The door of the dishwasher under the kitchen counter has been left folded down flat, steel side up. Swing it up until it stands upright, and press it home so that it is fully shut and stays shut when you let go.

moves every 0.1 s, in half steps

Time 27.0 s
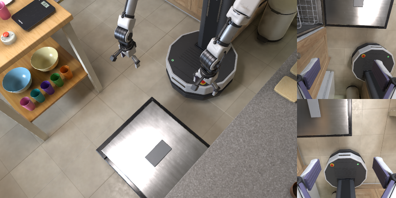C562 R454782456500600500428500569096e482674508 L546764403500600500427499569096e581645434

R500498503500500500460 L500498503500500500460
R499504506497500500460 L498490504500500500460
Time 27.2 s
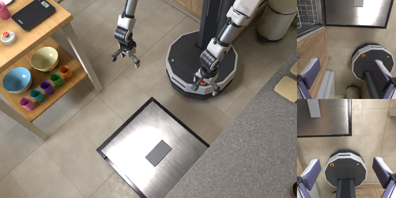C562 R454782456500600500428500569093e482674508 L546764403500600500427499569093e581645434

R500512510493500495460 L492478506500500500460
R498526517488502492460 L483456511500500497460
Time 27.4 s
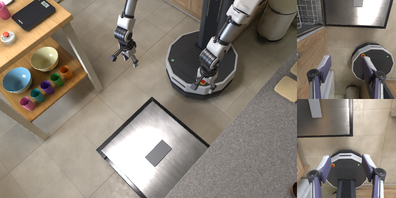C562 R454784457501600499428502569062e482674508 L546763403499600500427499569062e581644435

R495538525481504487460 L473434514502500496460
R492552532476504483460 L464414516502500496460
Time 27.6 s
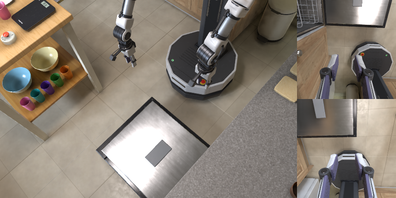C562 R453788459507599491429511570023e479675509 L542755405501600501427500569019e579641438

R491560536472504481465 L458402518502500496467
R492562538471506483500 L455394521501500494500
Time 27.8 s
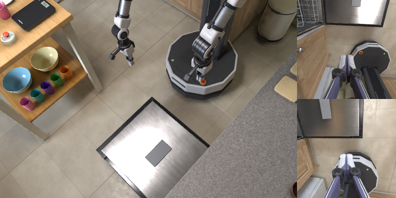C562 R452795463513598482431522569000e474677511 L538745406503600501427501569000e577635443

R492560538471506483500 L455392521503500495500
R493560536471504483500 L455392521503500495500
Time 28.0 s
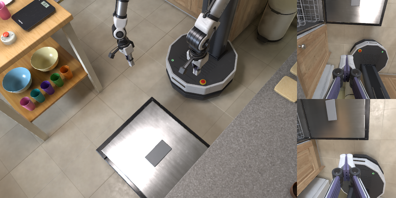C562 R452801466518594472434532568000e468680513 L534735408505600502427502569000e574631450

R492560535471504483500 L454392519503500495500
R492562538469504481500 L454392519503500495500
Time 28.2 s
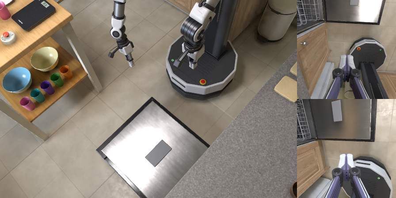C562 R451805468522591466436540566000e462685515 L530727409506600502427503569000e572627456

R490564539468506480500 L455392521503500495500
R490568539468506480500 L455392521503500495500
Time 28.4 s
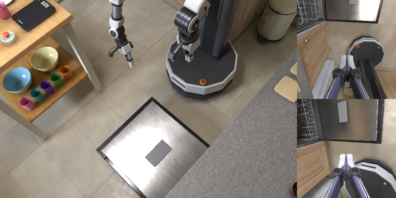C562 R450813473528584454442553562000e455692519 L525714412508600503428504569000e569624461

R490568539466506481500 L454392522503500495500
R490568539465506479500 L454394519503500495500
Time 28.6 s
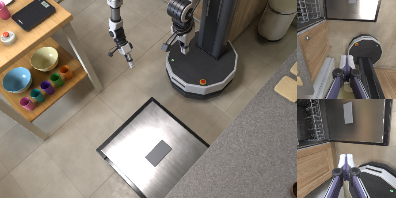C562 R449820476532577445447563557000e449701523 L520704414510599504428505569000e566623466

R490568539465506479500 L457394520503500495500
R492568540468506480500 L455394518503500495500
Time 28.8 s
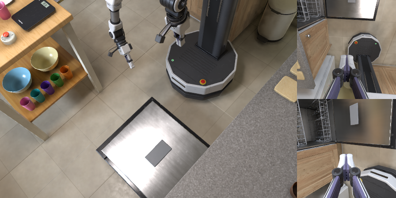C562 R448827480536568436453573550000e445712529 L516693415512599504428506569000e564622469

R492566540468506480500 L457394520503500495500
R492562538469504481500 L458402518503498495500
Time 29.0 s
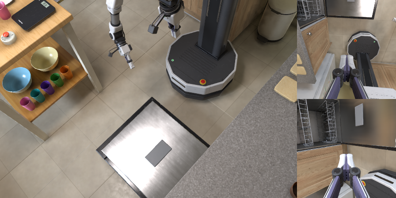C562 R447834484539558429459580543000e443723534 L511683417514599505428506569000e561623471

R494556533471504483500 L463410517503498495500
R496544527476504486500 L472428513
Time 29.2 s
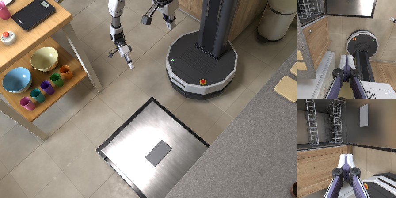C562 R446839487541549423464586536000e444735540 L507674419515599506428507569000e557625471

R501530520484504490500 L481448508
R502516512491502495500 L493470503502500499500
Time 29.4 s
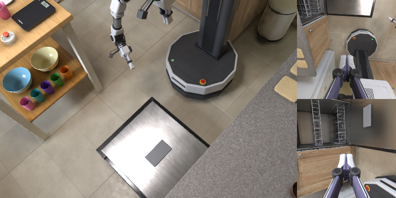C562 R445842489542544421467589532000e445742544 L505670419516599506428507569000e555627470

hold
hold
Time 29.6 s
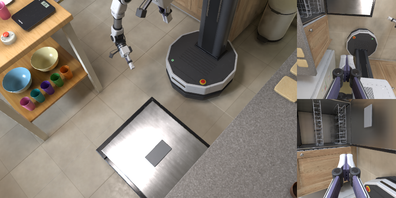C562 R445843489542543420467589531000e446745545 L505669419516598507428507569000e554628470

R503498500
hold
hold
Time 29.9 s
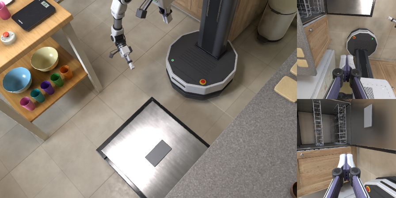C562 R445843489542543420467589531000e446745545 L505669419516598507428507569000e554628469

R504496502 L505498503
hold
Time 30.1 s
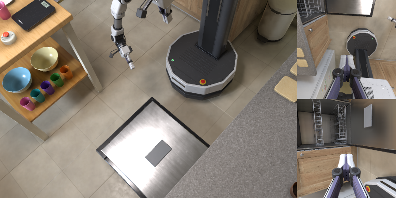C562 R446843489542543420467589531000e446745545 L506669419516598507428507569000e554628469

hold
hold
hold
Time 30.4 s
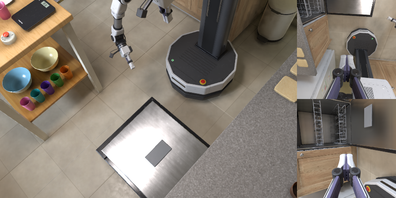C562 R446842489542543420467589531000e446744545 L506669419516598507428507569000e554628470

R501500502 L504502502
R501506502e501514502 L504508502e494518492
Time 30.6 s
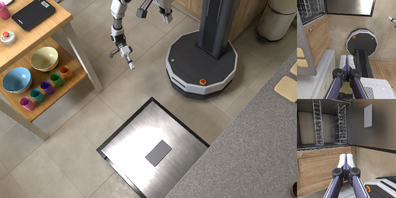C562 R446843489542543420467589531000e446744545 L506669419516598507428507569000e554628470

R503516500e501524502 L504518502e494530492
R503528500e501536502 L503530500e494542492
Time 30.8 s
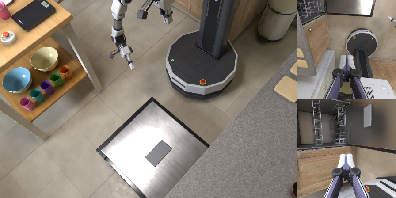C562 R446845489542543420467589531000e446746545 L506672419516598507428507569000e554629470

R503538500e504546502 L503540500e494548492
R501548502e505556503 L503550500e495552494
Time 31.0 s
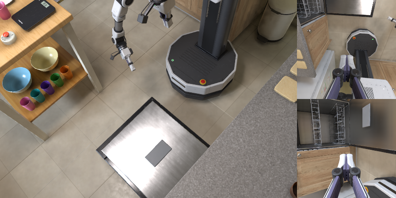C562 R446849489542543420467589531000e446750545 L506676419516598507428507569000e554633470

R501556502e508566507 L503556503e496552495
R501550502e507560505 L503552503e495552494
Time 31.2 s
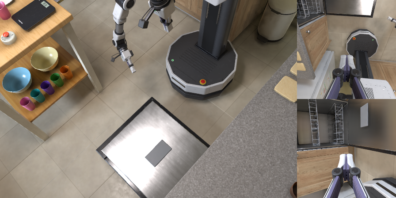C562 R446853489542543420467589531000e447756545 L506680419516598507428507569000e554637470

R501544502e504554502 L503546503e495552494
R500540500e501548502 L504542502e495552494
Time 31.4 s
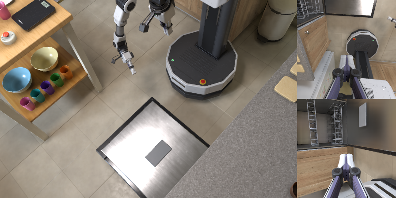C562 R446859489542543420467589531000e447761545 L506686419516598507428507569000e554642470

R501544502e504552502 L504544502e495554494
R503544500e504552502 L504546502e495554494
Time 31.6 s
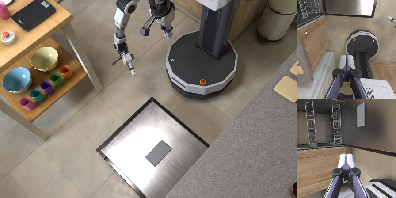C562 R446864489542543420467589531000e447765545 L506691419516598507428507569000e554646470

R503542500e503550500 L503544500e494554492
R503540500e501548502 L503542500e494554492
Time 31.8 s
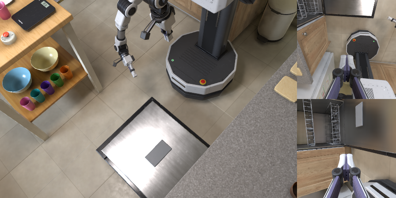C562 R446868489542543420467589531000e447770545 L506695419516598507428507569000e554650470

R501540502e500546500 L504540502e494552492
R500542500e501550502 L503544503e495552494
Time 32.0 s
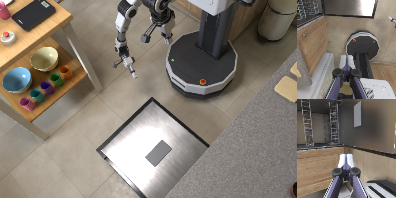C562 R446872489542543420467589531000e447774545 L506699419516598507428507569000e554655470

R500542500e501550502 L503544503e495554494
R501544502e503552503 L501546502e494554492
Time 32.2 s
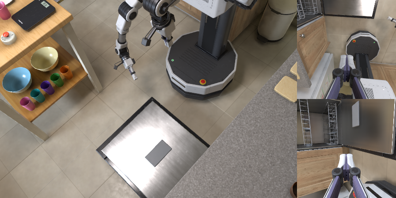C562 R446877489542543420467589531000e447778545 L506704419516598507428507569000e554659470

R501542502e501550502 L503544500e494554492
R501544502e503552503 L504544502e495552494
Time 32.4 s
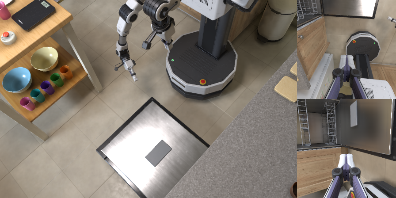C562 R446881489542543420467589531000e447783545 L506708419516598507428507569000e554664470

R503542500e503550500 L504544502e495552494
R503544500e504552502 L504544502e495552494
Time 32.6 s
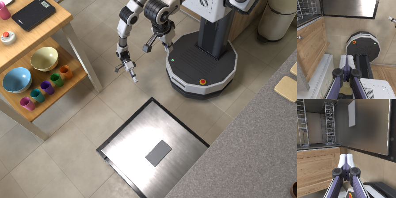C562 R446886489542543420467589531000e447787545 L506713419516598507428507569000e554668470

R501542502e501550502 L501544502e494552492
R500542500e501548502 L501542502e494552492
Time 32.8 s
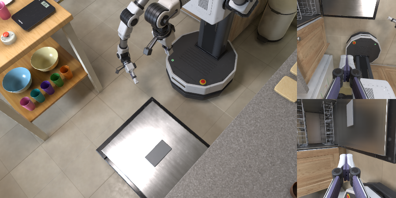C562 R446890489542543420467589531000e447792545 L506717419516598507428507569000e554672470

R501540502e501548502 L501542502e495552494
R502540499e501546502 L504540502e495550494
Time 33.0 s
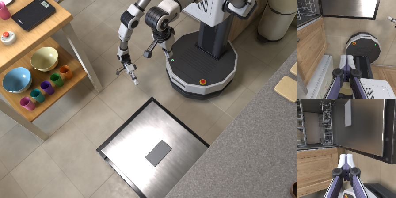C562 R446894489542543420467589531000e447796545 L506721419516598507428507569000e554677470

R501540502e501548502 L504542502e495552494
R501540502e501548502 L504542502e495552494
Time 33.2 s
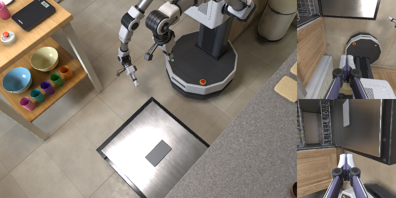C562 R446899489542543420467589531000e447800545 L506725419516598507428507569000e554681470

R501536502e499542498 L503538500e494552492
R500528500e495532497 L503530500e494554492
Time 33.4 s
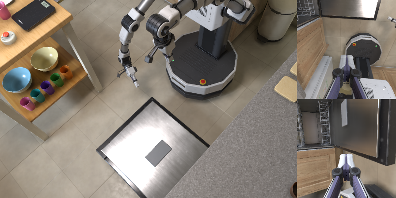C562 R446902489542543420467589531000e447804545 L506729419516598507428507569000e554685470

R500518500e495524497 L503520500e494540492
Le495524494
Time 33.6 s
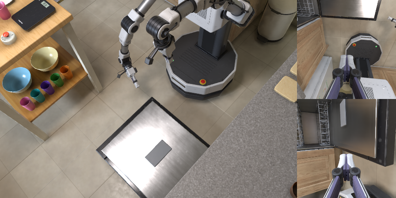C562 R446904489542543420467589531000e446806545 L506731419516598507428507569000e554689469

R503500500
L503500503
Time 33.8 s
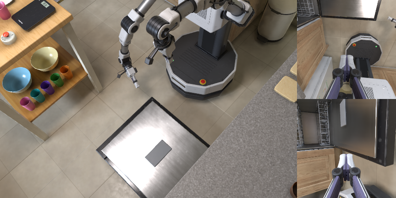C562 R446904489542543420467589531000e446806544 L506731419516598507428507569000e554690469

hold
hold
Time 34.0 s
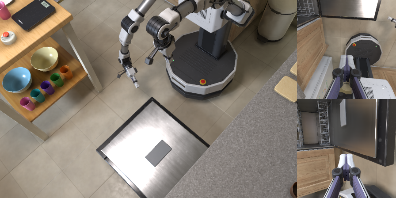C562 R446904489542543420467589531000e446806544 L506731419516598507428507569000e554690469

hold
R501502502 L504502502
R501508502e503516503 L504508502e495516494
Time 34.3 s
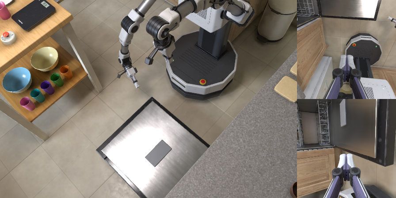C562 R446904489542543420467589531000e446806545 L506731419516598507428507569000e554690469

R501518502e501524502 L503518500e495526494
R501528502e501534502 L501528502e494540492
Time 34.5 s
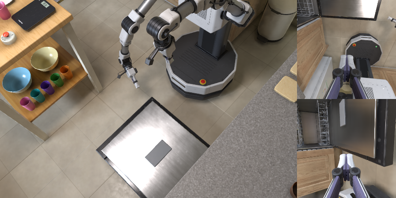C562 R446906489542543420467589531000e446808545 L506733419516598507428507569000e554691469

R500536500e501544502 L501538502e495546494
R502546499e505554503 L503548503e496550495
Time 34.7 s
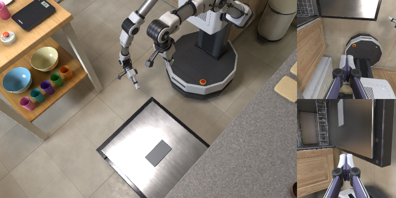C562 R446910489542543420467589531000e446812545 L506736419516598507428507569000e554695469

R503554500e509564505 L503556500e496550495
R503554500e509564505 L503554500e496550495
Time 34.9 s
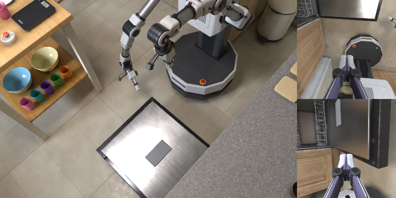C562 R446915489542543420467589531000e447817545 L506742419516598507428507569000e554699470

R501548502e505556503 L503548500e496550495
R500542500e503550503 L503544503e496550495
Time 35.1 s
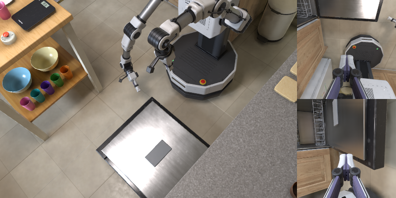C562 R446920489542543420467589531000e447822545 L506747419516598507428507569000e554703470

R500540500e501548502 L503542503e495550494
R500538500e500546500 L501540502e495552494
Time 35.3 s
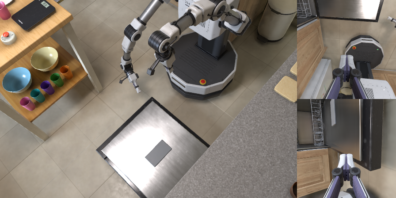C562 R446924489542543420467589531000e447827545 L506751419516598507428507569000e554707470

R501542502e501548502 L503542500e495552494
R501542502e501548502 L503544500e495552494
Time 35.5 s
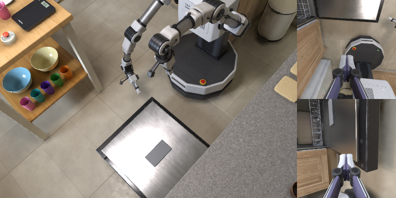C562 R446928489542543420467589531000e447831545 L506755419516598507428507569000e554712470

R501544502e503552503 L504546502e496550495
R500542500e501550502 L501544502e496552495
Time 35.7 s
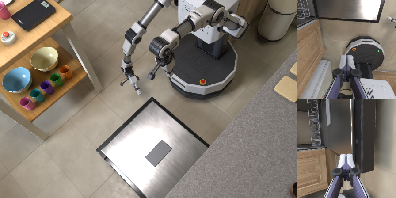C562 R446933489542543420467589531000e447835545 L506760419516598507428507569000e554716470

R500542500e501548502 L501542502e495552494
R500544500e501550502 L501544502e495552494
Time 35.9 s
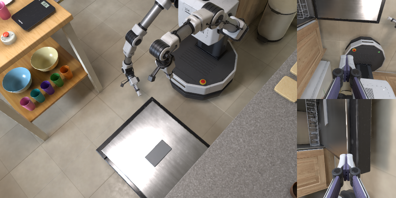C562 R446937489542543420467589531000e447840545 L506764419516598507428507569000e554721470

R501542502e501550502 L504544502e496552495
R501544502e501550502 L503544500e496552495
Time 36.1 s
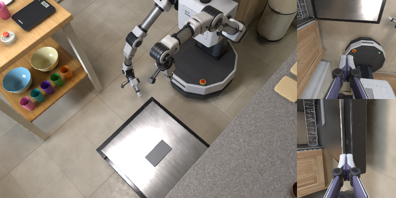C562 R446942489542543420467589531000e447844545 L506769419516598507428507569000e554725470

R500542500e501550502 L503544500e495552494
R500544500e504552502 L501546502e495552494
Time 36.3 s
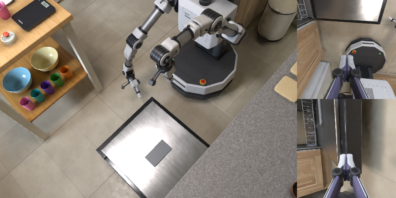C562 R446945489542543420467589531000e447849545 L506772419516598507428507569000e554730470

R502544499e503550500 L501546502e496550495
R503542500e501548502 L501542502e496550495
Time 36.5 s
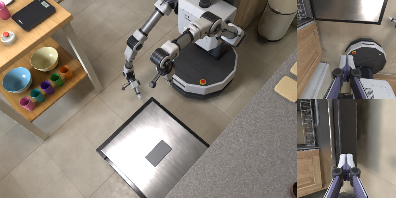C562 R446951489542543420467589531000e447853545 L506777419516598507428507569000e554734470

R501542502e501548502 L503542500e496550495
R500540500e500546500 L504540502e496550495
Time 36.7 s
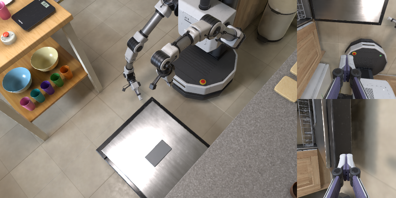C562 R446955489542543420467589531000e447857545 L506782419516598507428507569000e554738470

R500542500e501548502 L504544502e496552495
R500542500e500548500 L501542502e496552495
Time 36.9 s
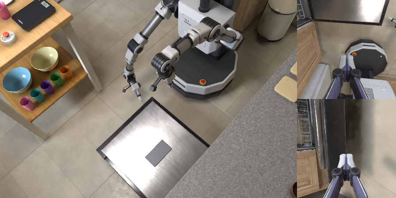C562 R446959489542543420467589531000e447862545 L506786419516598507428507569000e554743470

R501538502e499544498 L501540502e495554494
R500530500e495534497 L501532502e494552492
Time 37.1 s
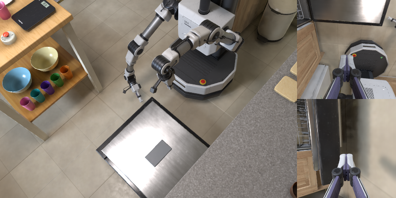C562 R446962489542543420467589531000e447866545 L506789419516598507428507569000e554747470

R500518500e496522498 L503520500e495538494
L503508500e495520494
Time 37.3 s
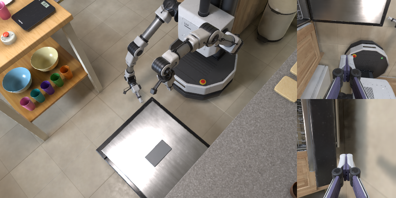C562 R446966489542543420467589531000e446867544 L506792419516598507428507569000e554751469

hold
hold
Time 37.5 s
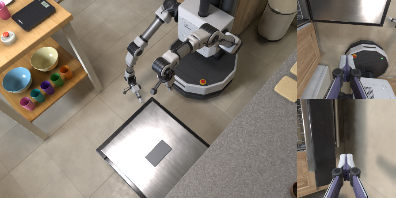C562 R446966489542543420467589531000e446868544 L506792419516598507428507569000e554752469

hold
E504493
E518471
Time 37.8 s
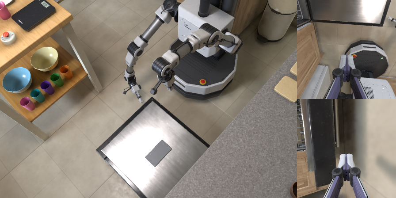C562 R446966489542543420467589531000e446868544 L506793419516598507428507569000e554751469

E536442
E550420
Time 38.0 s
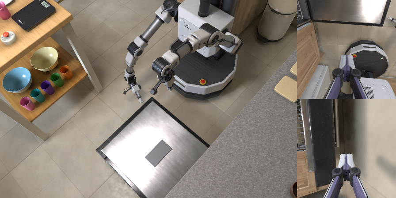C562 R446966489542543420467589531000e446868544 L506793419516598507428507569000e554751469

E550419
E536441
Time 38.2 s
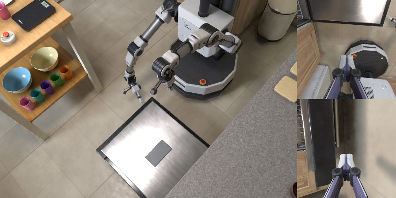C562 R446966489542543420467589531000e446868544 L506793419516598507428507569000e554751469

hold
hold
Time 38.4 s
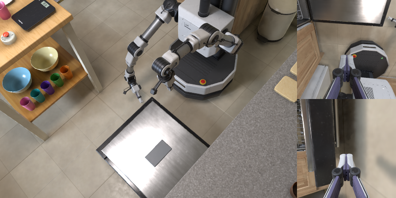C562 R446966489542543420467589531000e446868544 L506793419516598507428507569000e554751469

hold
hold
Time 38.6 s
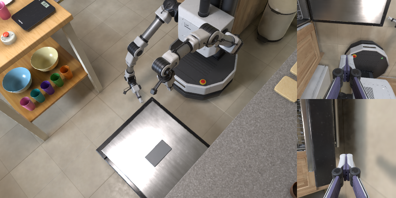C562 R446966489542543420467589531000e446868544 L506793419516598507428507569000e554751469

hold
hold
R505512493500502500500
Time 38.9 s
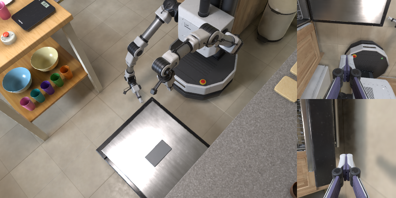C562 R446966489542543420467589531000e446868544 L506793419516598507428507569000e554751469

R514526482499504503500
R527546469500506504500
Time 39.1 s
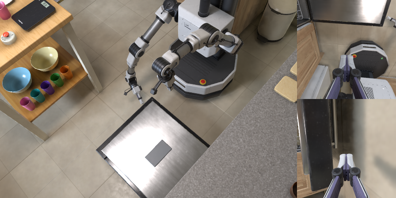C562 R447968487541543420467589531000e448871544 L506793419516598507428507569000e554751469

R537554456499508507500
R547550449
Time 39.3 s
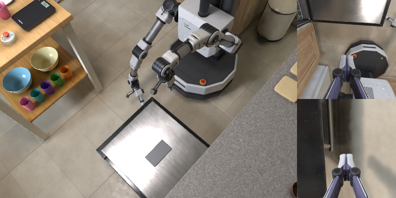C562 R451975482538544419466588532000e453876544 L506793419516598507428507569000e554751469

R547530451
R540500459
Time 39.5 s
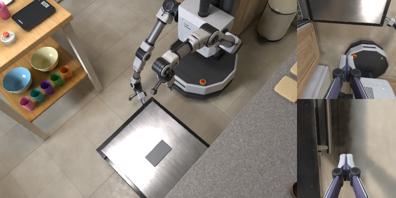C562 R456977477538544418466588532000e458881544 L506793419516598507428507569000e554751469

R528470471
R515444484
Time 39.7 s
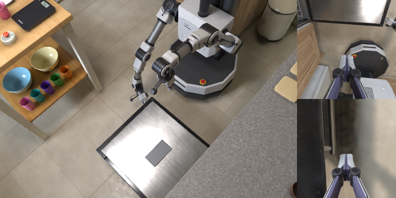C562 R458974475537544418466588532000e459878540 L506793419516598507428507569000e554751469

R505428496
R502414499499498498500
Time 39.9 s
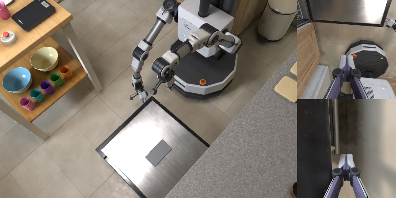C562 R458967475536544418466588532000e455870536 L506793419516598507428507569000e554751469

R501402497
R502388495500494496500
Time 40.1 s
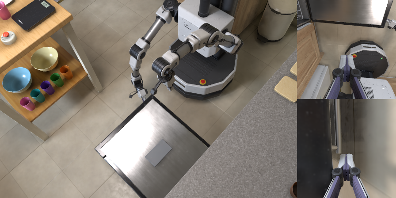C562 R459958475537544418466588532000e451860532 L506793419516598507428507569000e554751469

R505378491499492494500
R507370488500488491500
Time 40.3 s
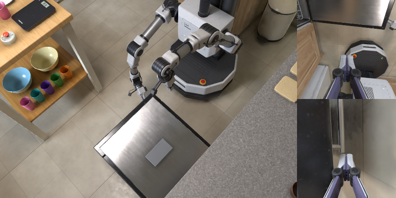C562 R459950475539543419467589532000e448849529 L506793419516598507428507569000e554751469

R510368484499486489500
R511368481499484489500
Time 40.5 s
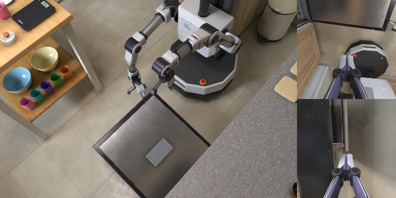C562 R460938474544542421469590531000e447837527 L506793419516598507428507569000e554751469

R515370480498482487500
R517370476498480487500
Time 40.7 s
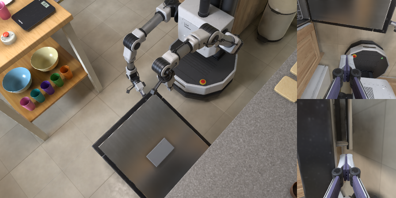C562 R462923471551540424471591528000e447827526 L506793419516598507428507569000e554751469

R519370475498478486500
R523370469497476484500
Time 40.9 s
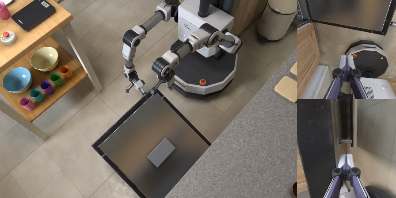C562 R464911469558537427473593526000e448817525 L506793419516598507428507569000e554751469

R528372467497474484500
R533376462497474484500
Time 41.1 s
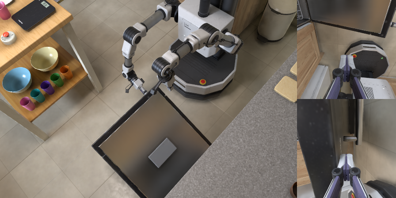C562 R466900466565533432476594523000e450809524 L506793419516598507428507569000e554751469

R536376459496474482500
R538378455496472482500
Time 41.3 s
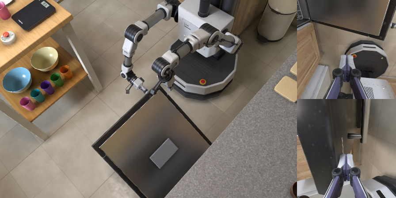C562 R470888462572529437480596520000e453803523 L506793419516598507428507569000e554751469

R541380452494470483500
R545384450492470484500
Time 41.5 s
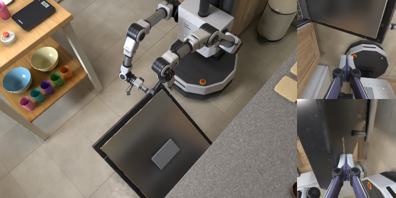C562 R474878458580524445482597517000e457799521 L506793419516598507428507569000e554751469

R547386446492472484500
R553390444492472484500
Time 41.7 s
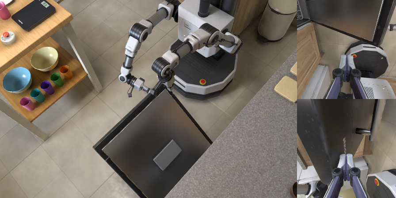C562 R478867453586519452486598514000e462796519 L506793419516598507428507569000e554751469

R556392442490472485500
R560396440490472485500
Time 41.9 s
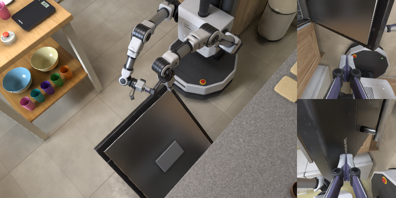C562 R483858447591514460489599510000e466795516 L506793419516598507428507569000e554751469

R561400438491474486500 L499500503
R560408440492476488500 L489506505
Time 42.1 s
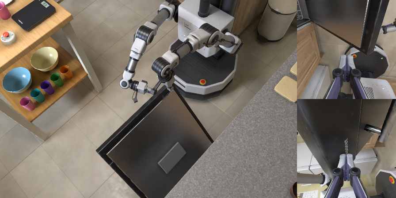C562 R489849441594509468493599507000e471796513 L506793419516598507428507569000e554751469

R556420445493480490500 L474516510499500498500
R545440459494486492500 L451532514
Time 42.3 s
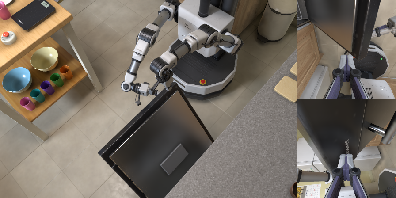C562 R494842436597506475495600505000e474799511 L503795420517598506428508569000e552753469

R533458471495492494500 L433546521500500496500
R511478490499500498500 L419562525499500494500
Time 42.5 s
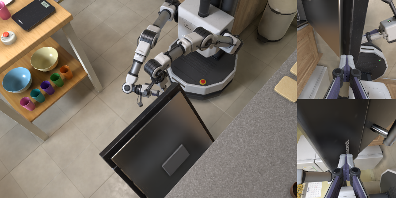C562 R496839434597504477496600503000e476801510 L495800422519598507428509569000e547757469

R493490508502506504500 L416576529499500494500
R471500527505514511500 L425590529497500495500
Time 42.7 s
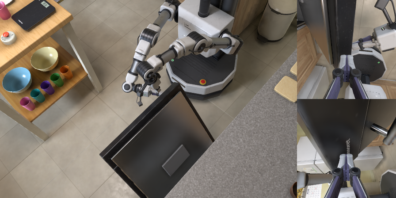C562 R495838435596506474495600505000e476799510 L487807425521598506428511569000e540764469

R455508541509520518500 L438598528497500495500
R441510553513526523500 L456610523497500495500
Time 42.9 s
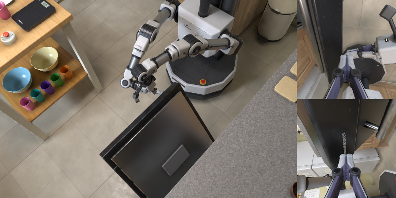C562 R490840439593513467489599508000e475792512 L481817427524597505428514568000e534770469

R435510560515526526500 L476614518500500496500
R433512563515528526500 L496610515500500496500
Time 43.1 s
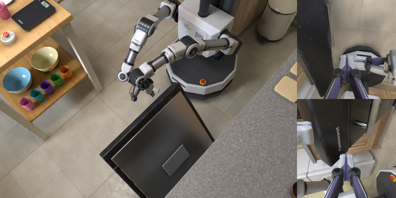C562 R484841445589522459482597515000e474783517 L479829429526596506429515568000e531774470

R433512563516528528500 L507598510498500496500
R437512559515526526500 L512574507
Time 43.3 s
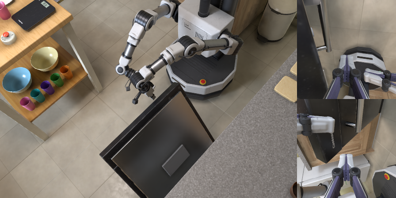C562 R477842451582531452476595521000e472776522 L480839430527596505429517568000e530775471

R445510551513522523500 L513548505497500499500
R458508538509516518500 L510522502
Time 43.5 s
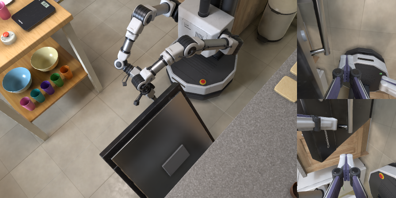C562 R472843456576538447472592527000e470770527 L481843430528596504429517568000e529775472

R471504527507510514500
R486502513
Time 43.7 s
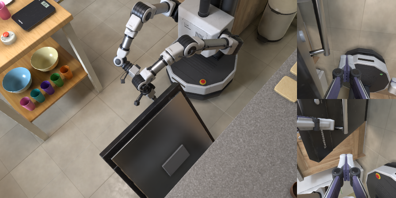C562 R469844458573542446469590529000e469768530 L481843430528596504429517568000e529774472

R495500504504502503500
hold
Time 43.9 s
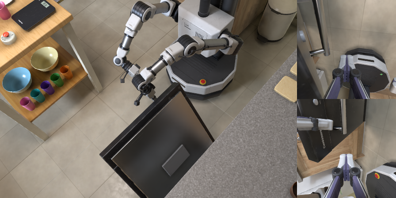C562 R469844458572543446469590530000e469767531 L481843430528596504429517568000e529774472

hold
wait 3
R500498500 L500498500
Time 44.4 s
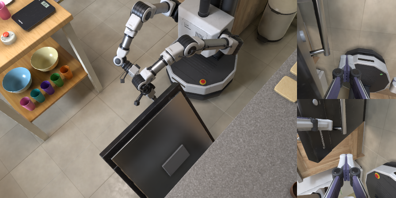C562 R469844458572543446469590530000e469767531 L481843430528596504429517568000e529774472

hold
hold
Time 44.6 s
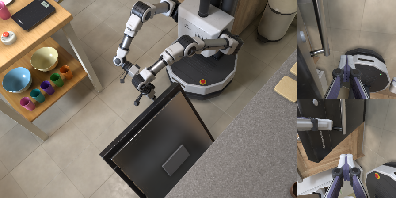C562 R469844458572543446469590530000e469767531 L481843430528596504429517568000e529774472

hold
L511490495
L520478486499498498500
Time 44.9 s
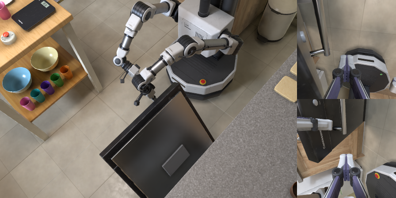C562 R469844458572543446469590530000e469767531 L481843430528596504429517568000e530774472

L531464476496498497500
L536456469492500493500
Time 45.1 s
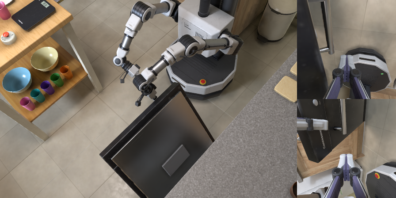C562 R469844458572543446469590530000e469767531 L483841428528596504429518568000e531772471

L544446463484502490500
L553434453478502486500
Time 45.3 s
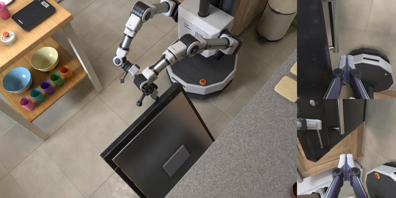C562 R468844458572543446469590530000e469767531 L487836424532595499430524567000e533770471

R503496501 L564422445470502483500
L571418440466504481500
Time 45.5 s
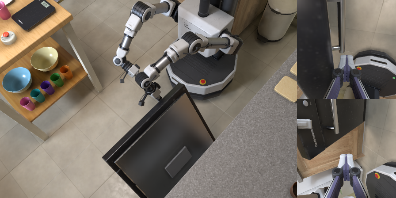C562 R469844458572543446469590530000e469767531 L491831420535593493431530566000e535767472

L574418436464504480500
L575422435463506478500
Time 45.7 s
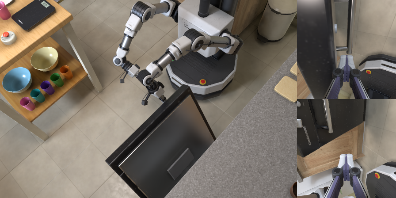C562 R469844458572543446469590530000e469767531 L500821413542588479435545561000e538763473

L575430433465506477500
L576436432464508475500
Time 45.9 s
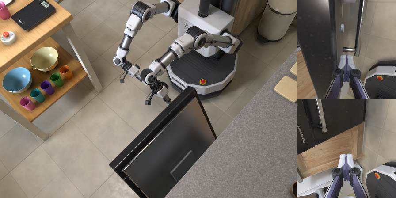C562 R469844458572543446469590530000e469767531 L507815406548582468440557557000e541759474

R502498499 L579440429465508477500
L583442427465508477500
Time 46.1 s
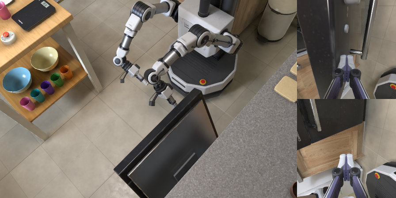C562 R469844458572543446469590530000e469767531 L514809399553573458447568551000e544756474

L585448424466508476500
L589454422468508475500
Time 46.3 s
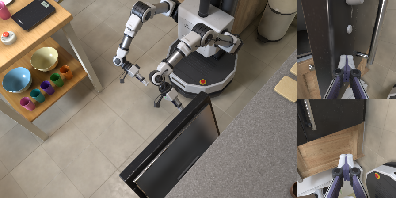C562 R469844458572543446469590530000e469767531 L523804392557564449454577544000e548754473

L590460419471508476500
L592464418472508478500
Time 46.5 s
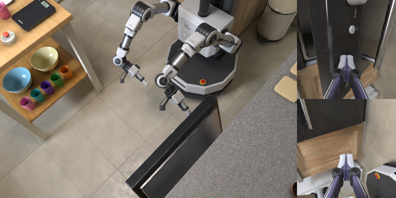C562 R469844458572543446469590530000e469767531 L531800384560554441461584537000e553752470

L590468419475508481500
L590472419478508482500
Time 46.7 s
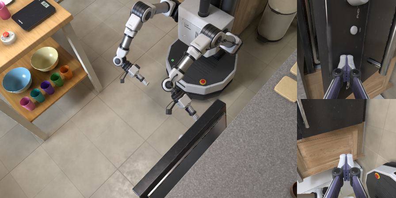C562 R469844458572543446469590530000e469767531 L538798378562546436466589532000e559750466

L586478421481506483500
L582482425481506484500
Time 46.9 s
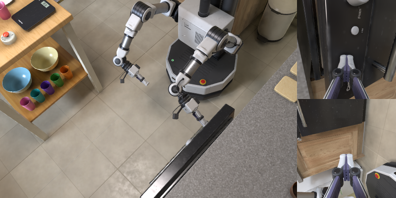C562 R469844458572543446469590530000e469767531 L548795368563536431474593525000e565750461

L569488436486506489500
L559490447489504492500
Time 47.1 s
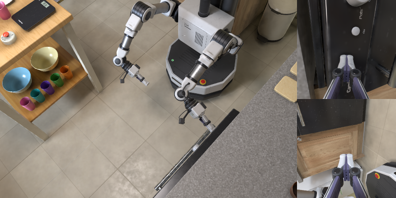C562 R469844458572543446469590530000e469767531 L555794361563530428478595521000e570750457

L546492458493502495500
L539494466
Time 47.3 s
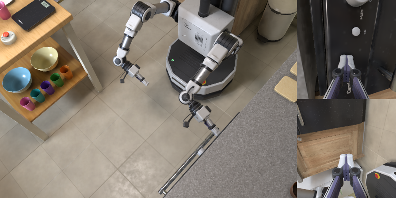C562 R469844458572543446469590530000e469767531 L560793357563527427480596518000e574751453

L532496474
L525496479
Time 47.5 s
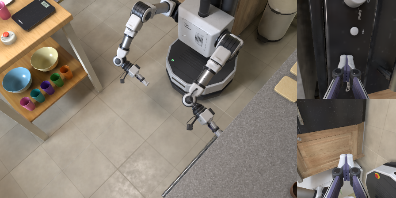C562 R469844458572543446469590530000e469767531 L563793354563526427481596518000e577752451

L521496483
L516496488
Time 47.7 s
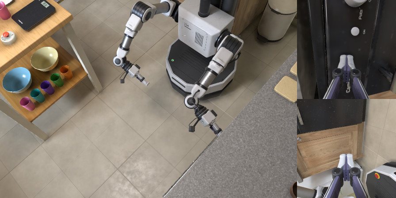C562 R469844458572543446469590530000e469767531 L566793352563526427481596518000e578753450

L510496493
hold
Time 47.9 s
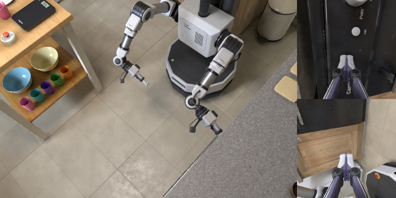C562 R469844458572543446469590530000e469767531 L566793351563526427481596518000e579753449

R501498502
L505496496
hold
R503498501500500500540 L501496502
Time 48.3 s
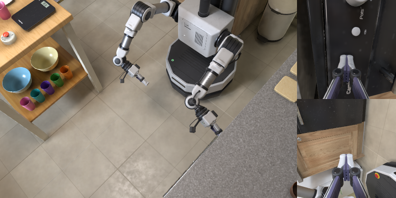C562 R469844458572543446469590530000e469767531 L566793351563527427480596518000e579753449

R503498501500500500540 L493496512
R501498502498500501540 L478498533499502498540
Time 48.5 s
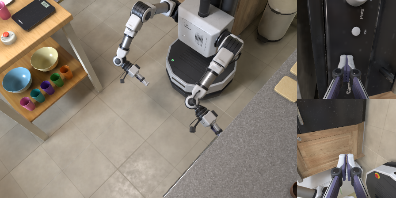C562 R469844458572543446469590530001e469767531 L566793351563526427480596518000e579752450

R499498503498500501540 L458498560499500498540
R499500503500500500540 L442496579500500500540
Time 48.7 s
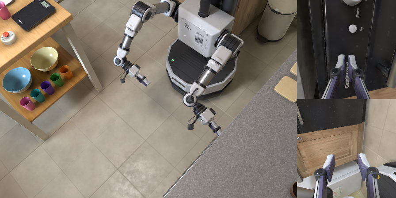C562 R469844458572543446469590530049e469767531 L562793356563526426481597518016e576751453

R501498502500500500540 L433496592500500500540
R501498502500500500535 L433498592500500500540
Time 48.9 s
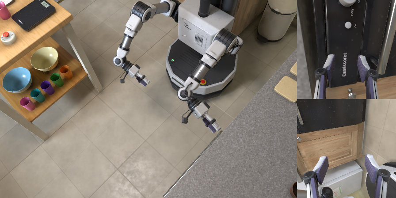C562 R469844458572543446469590530083e469767531 L556793365562526426481597518054e571748459

L436498588500498500540
L447498574501498502524
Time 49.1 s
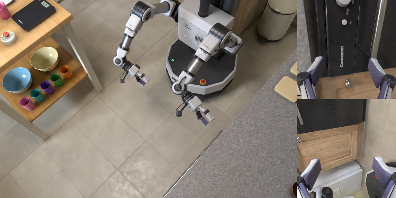C562 R469844458572543446469590530095e469767531 L550793373563525426482597517093e565747466

L461498554
L478500533
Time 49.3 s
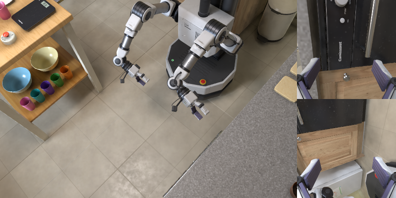C562 R469844458572543446469590530095e469767531 L545793379563525426481597517096e561746471

L490498516
hold
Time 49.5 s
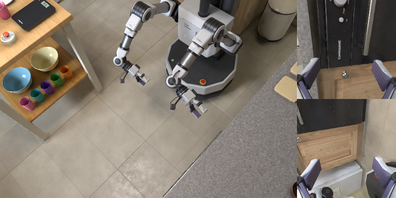C562 R469844458572543446469590530095e469767531 L544793381563526426481597517096e560746473

hold
hold
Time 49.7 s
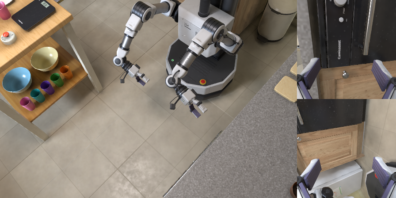C562 R469844458572543446469590530095e469767531 L544793381563526427481597518096e560746473

hold
hold
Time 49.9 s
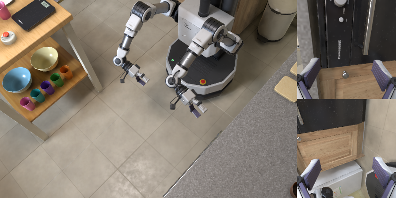C562 R469844458572543446469590530095e469767531 L544793381563526427481597518096e560746473

hold
hold
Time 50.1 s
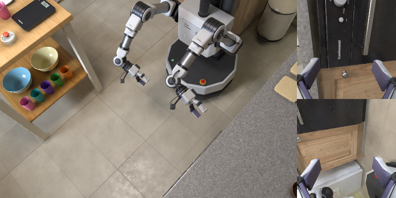C562 R469844458572543446469590530095e469767531 L544793381563526427481597518096e560746473

hold
hold
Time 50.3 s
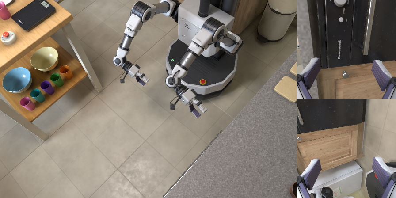C562 R469844458572543446469590530095e469767531 L544793381563526427481597518096e560746473

hold
hold
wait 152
done
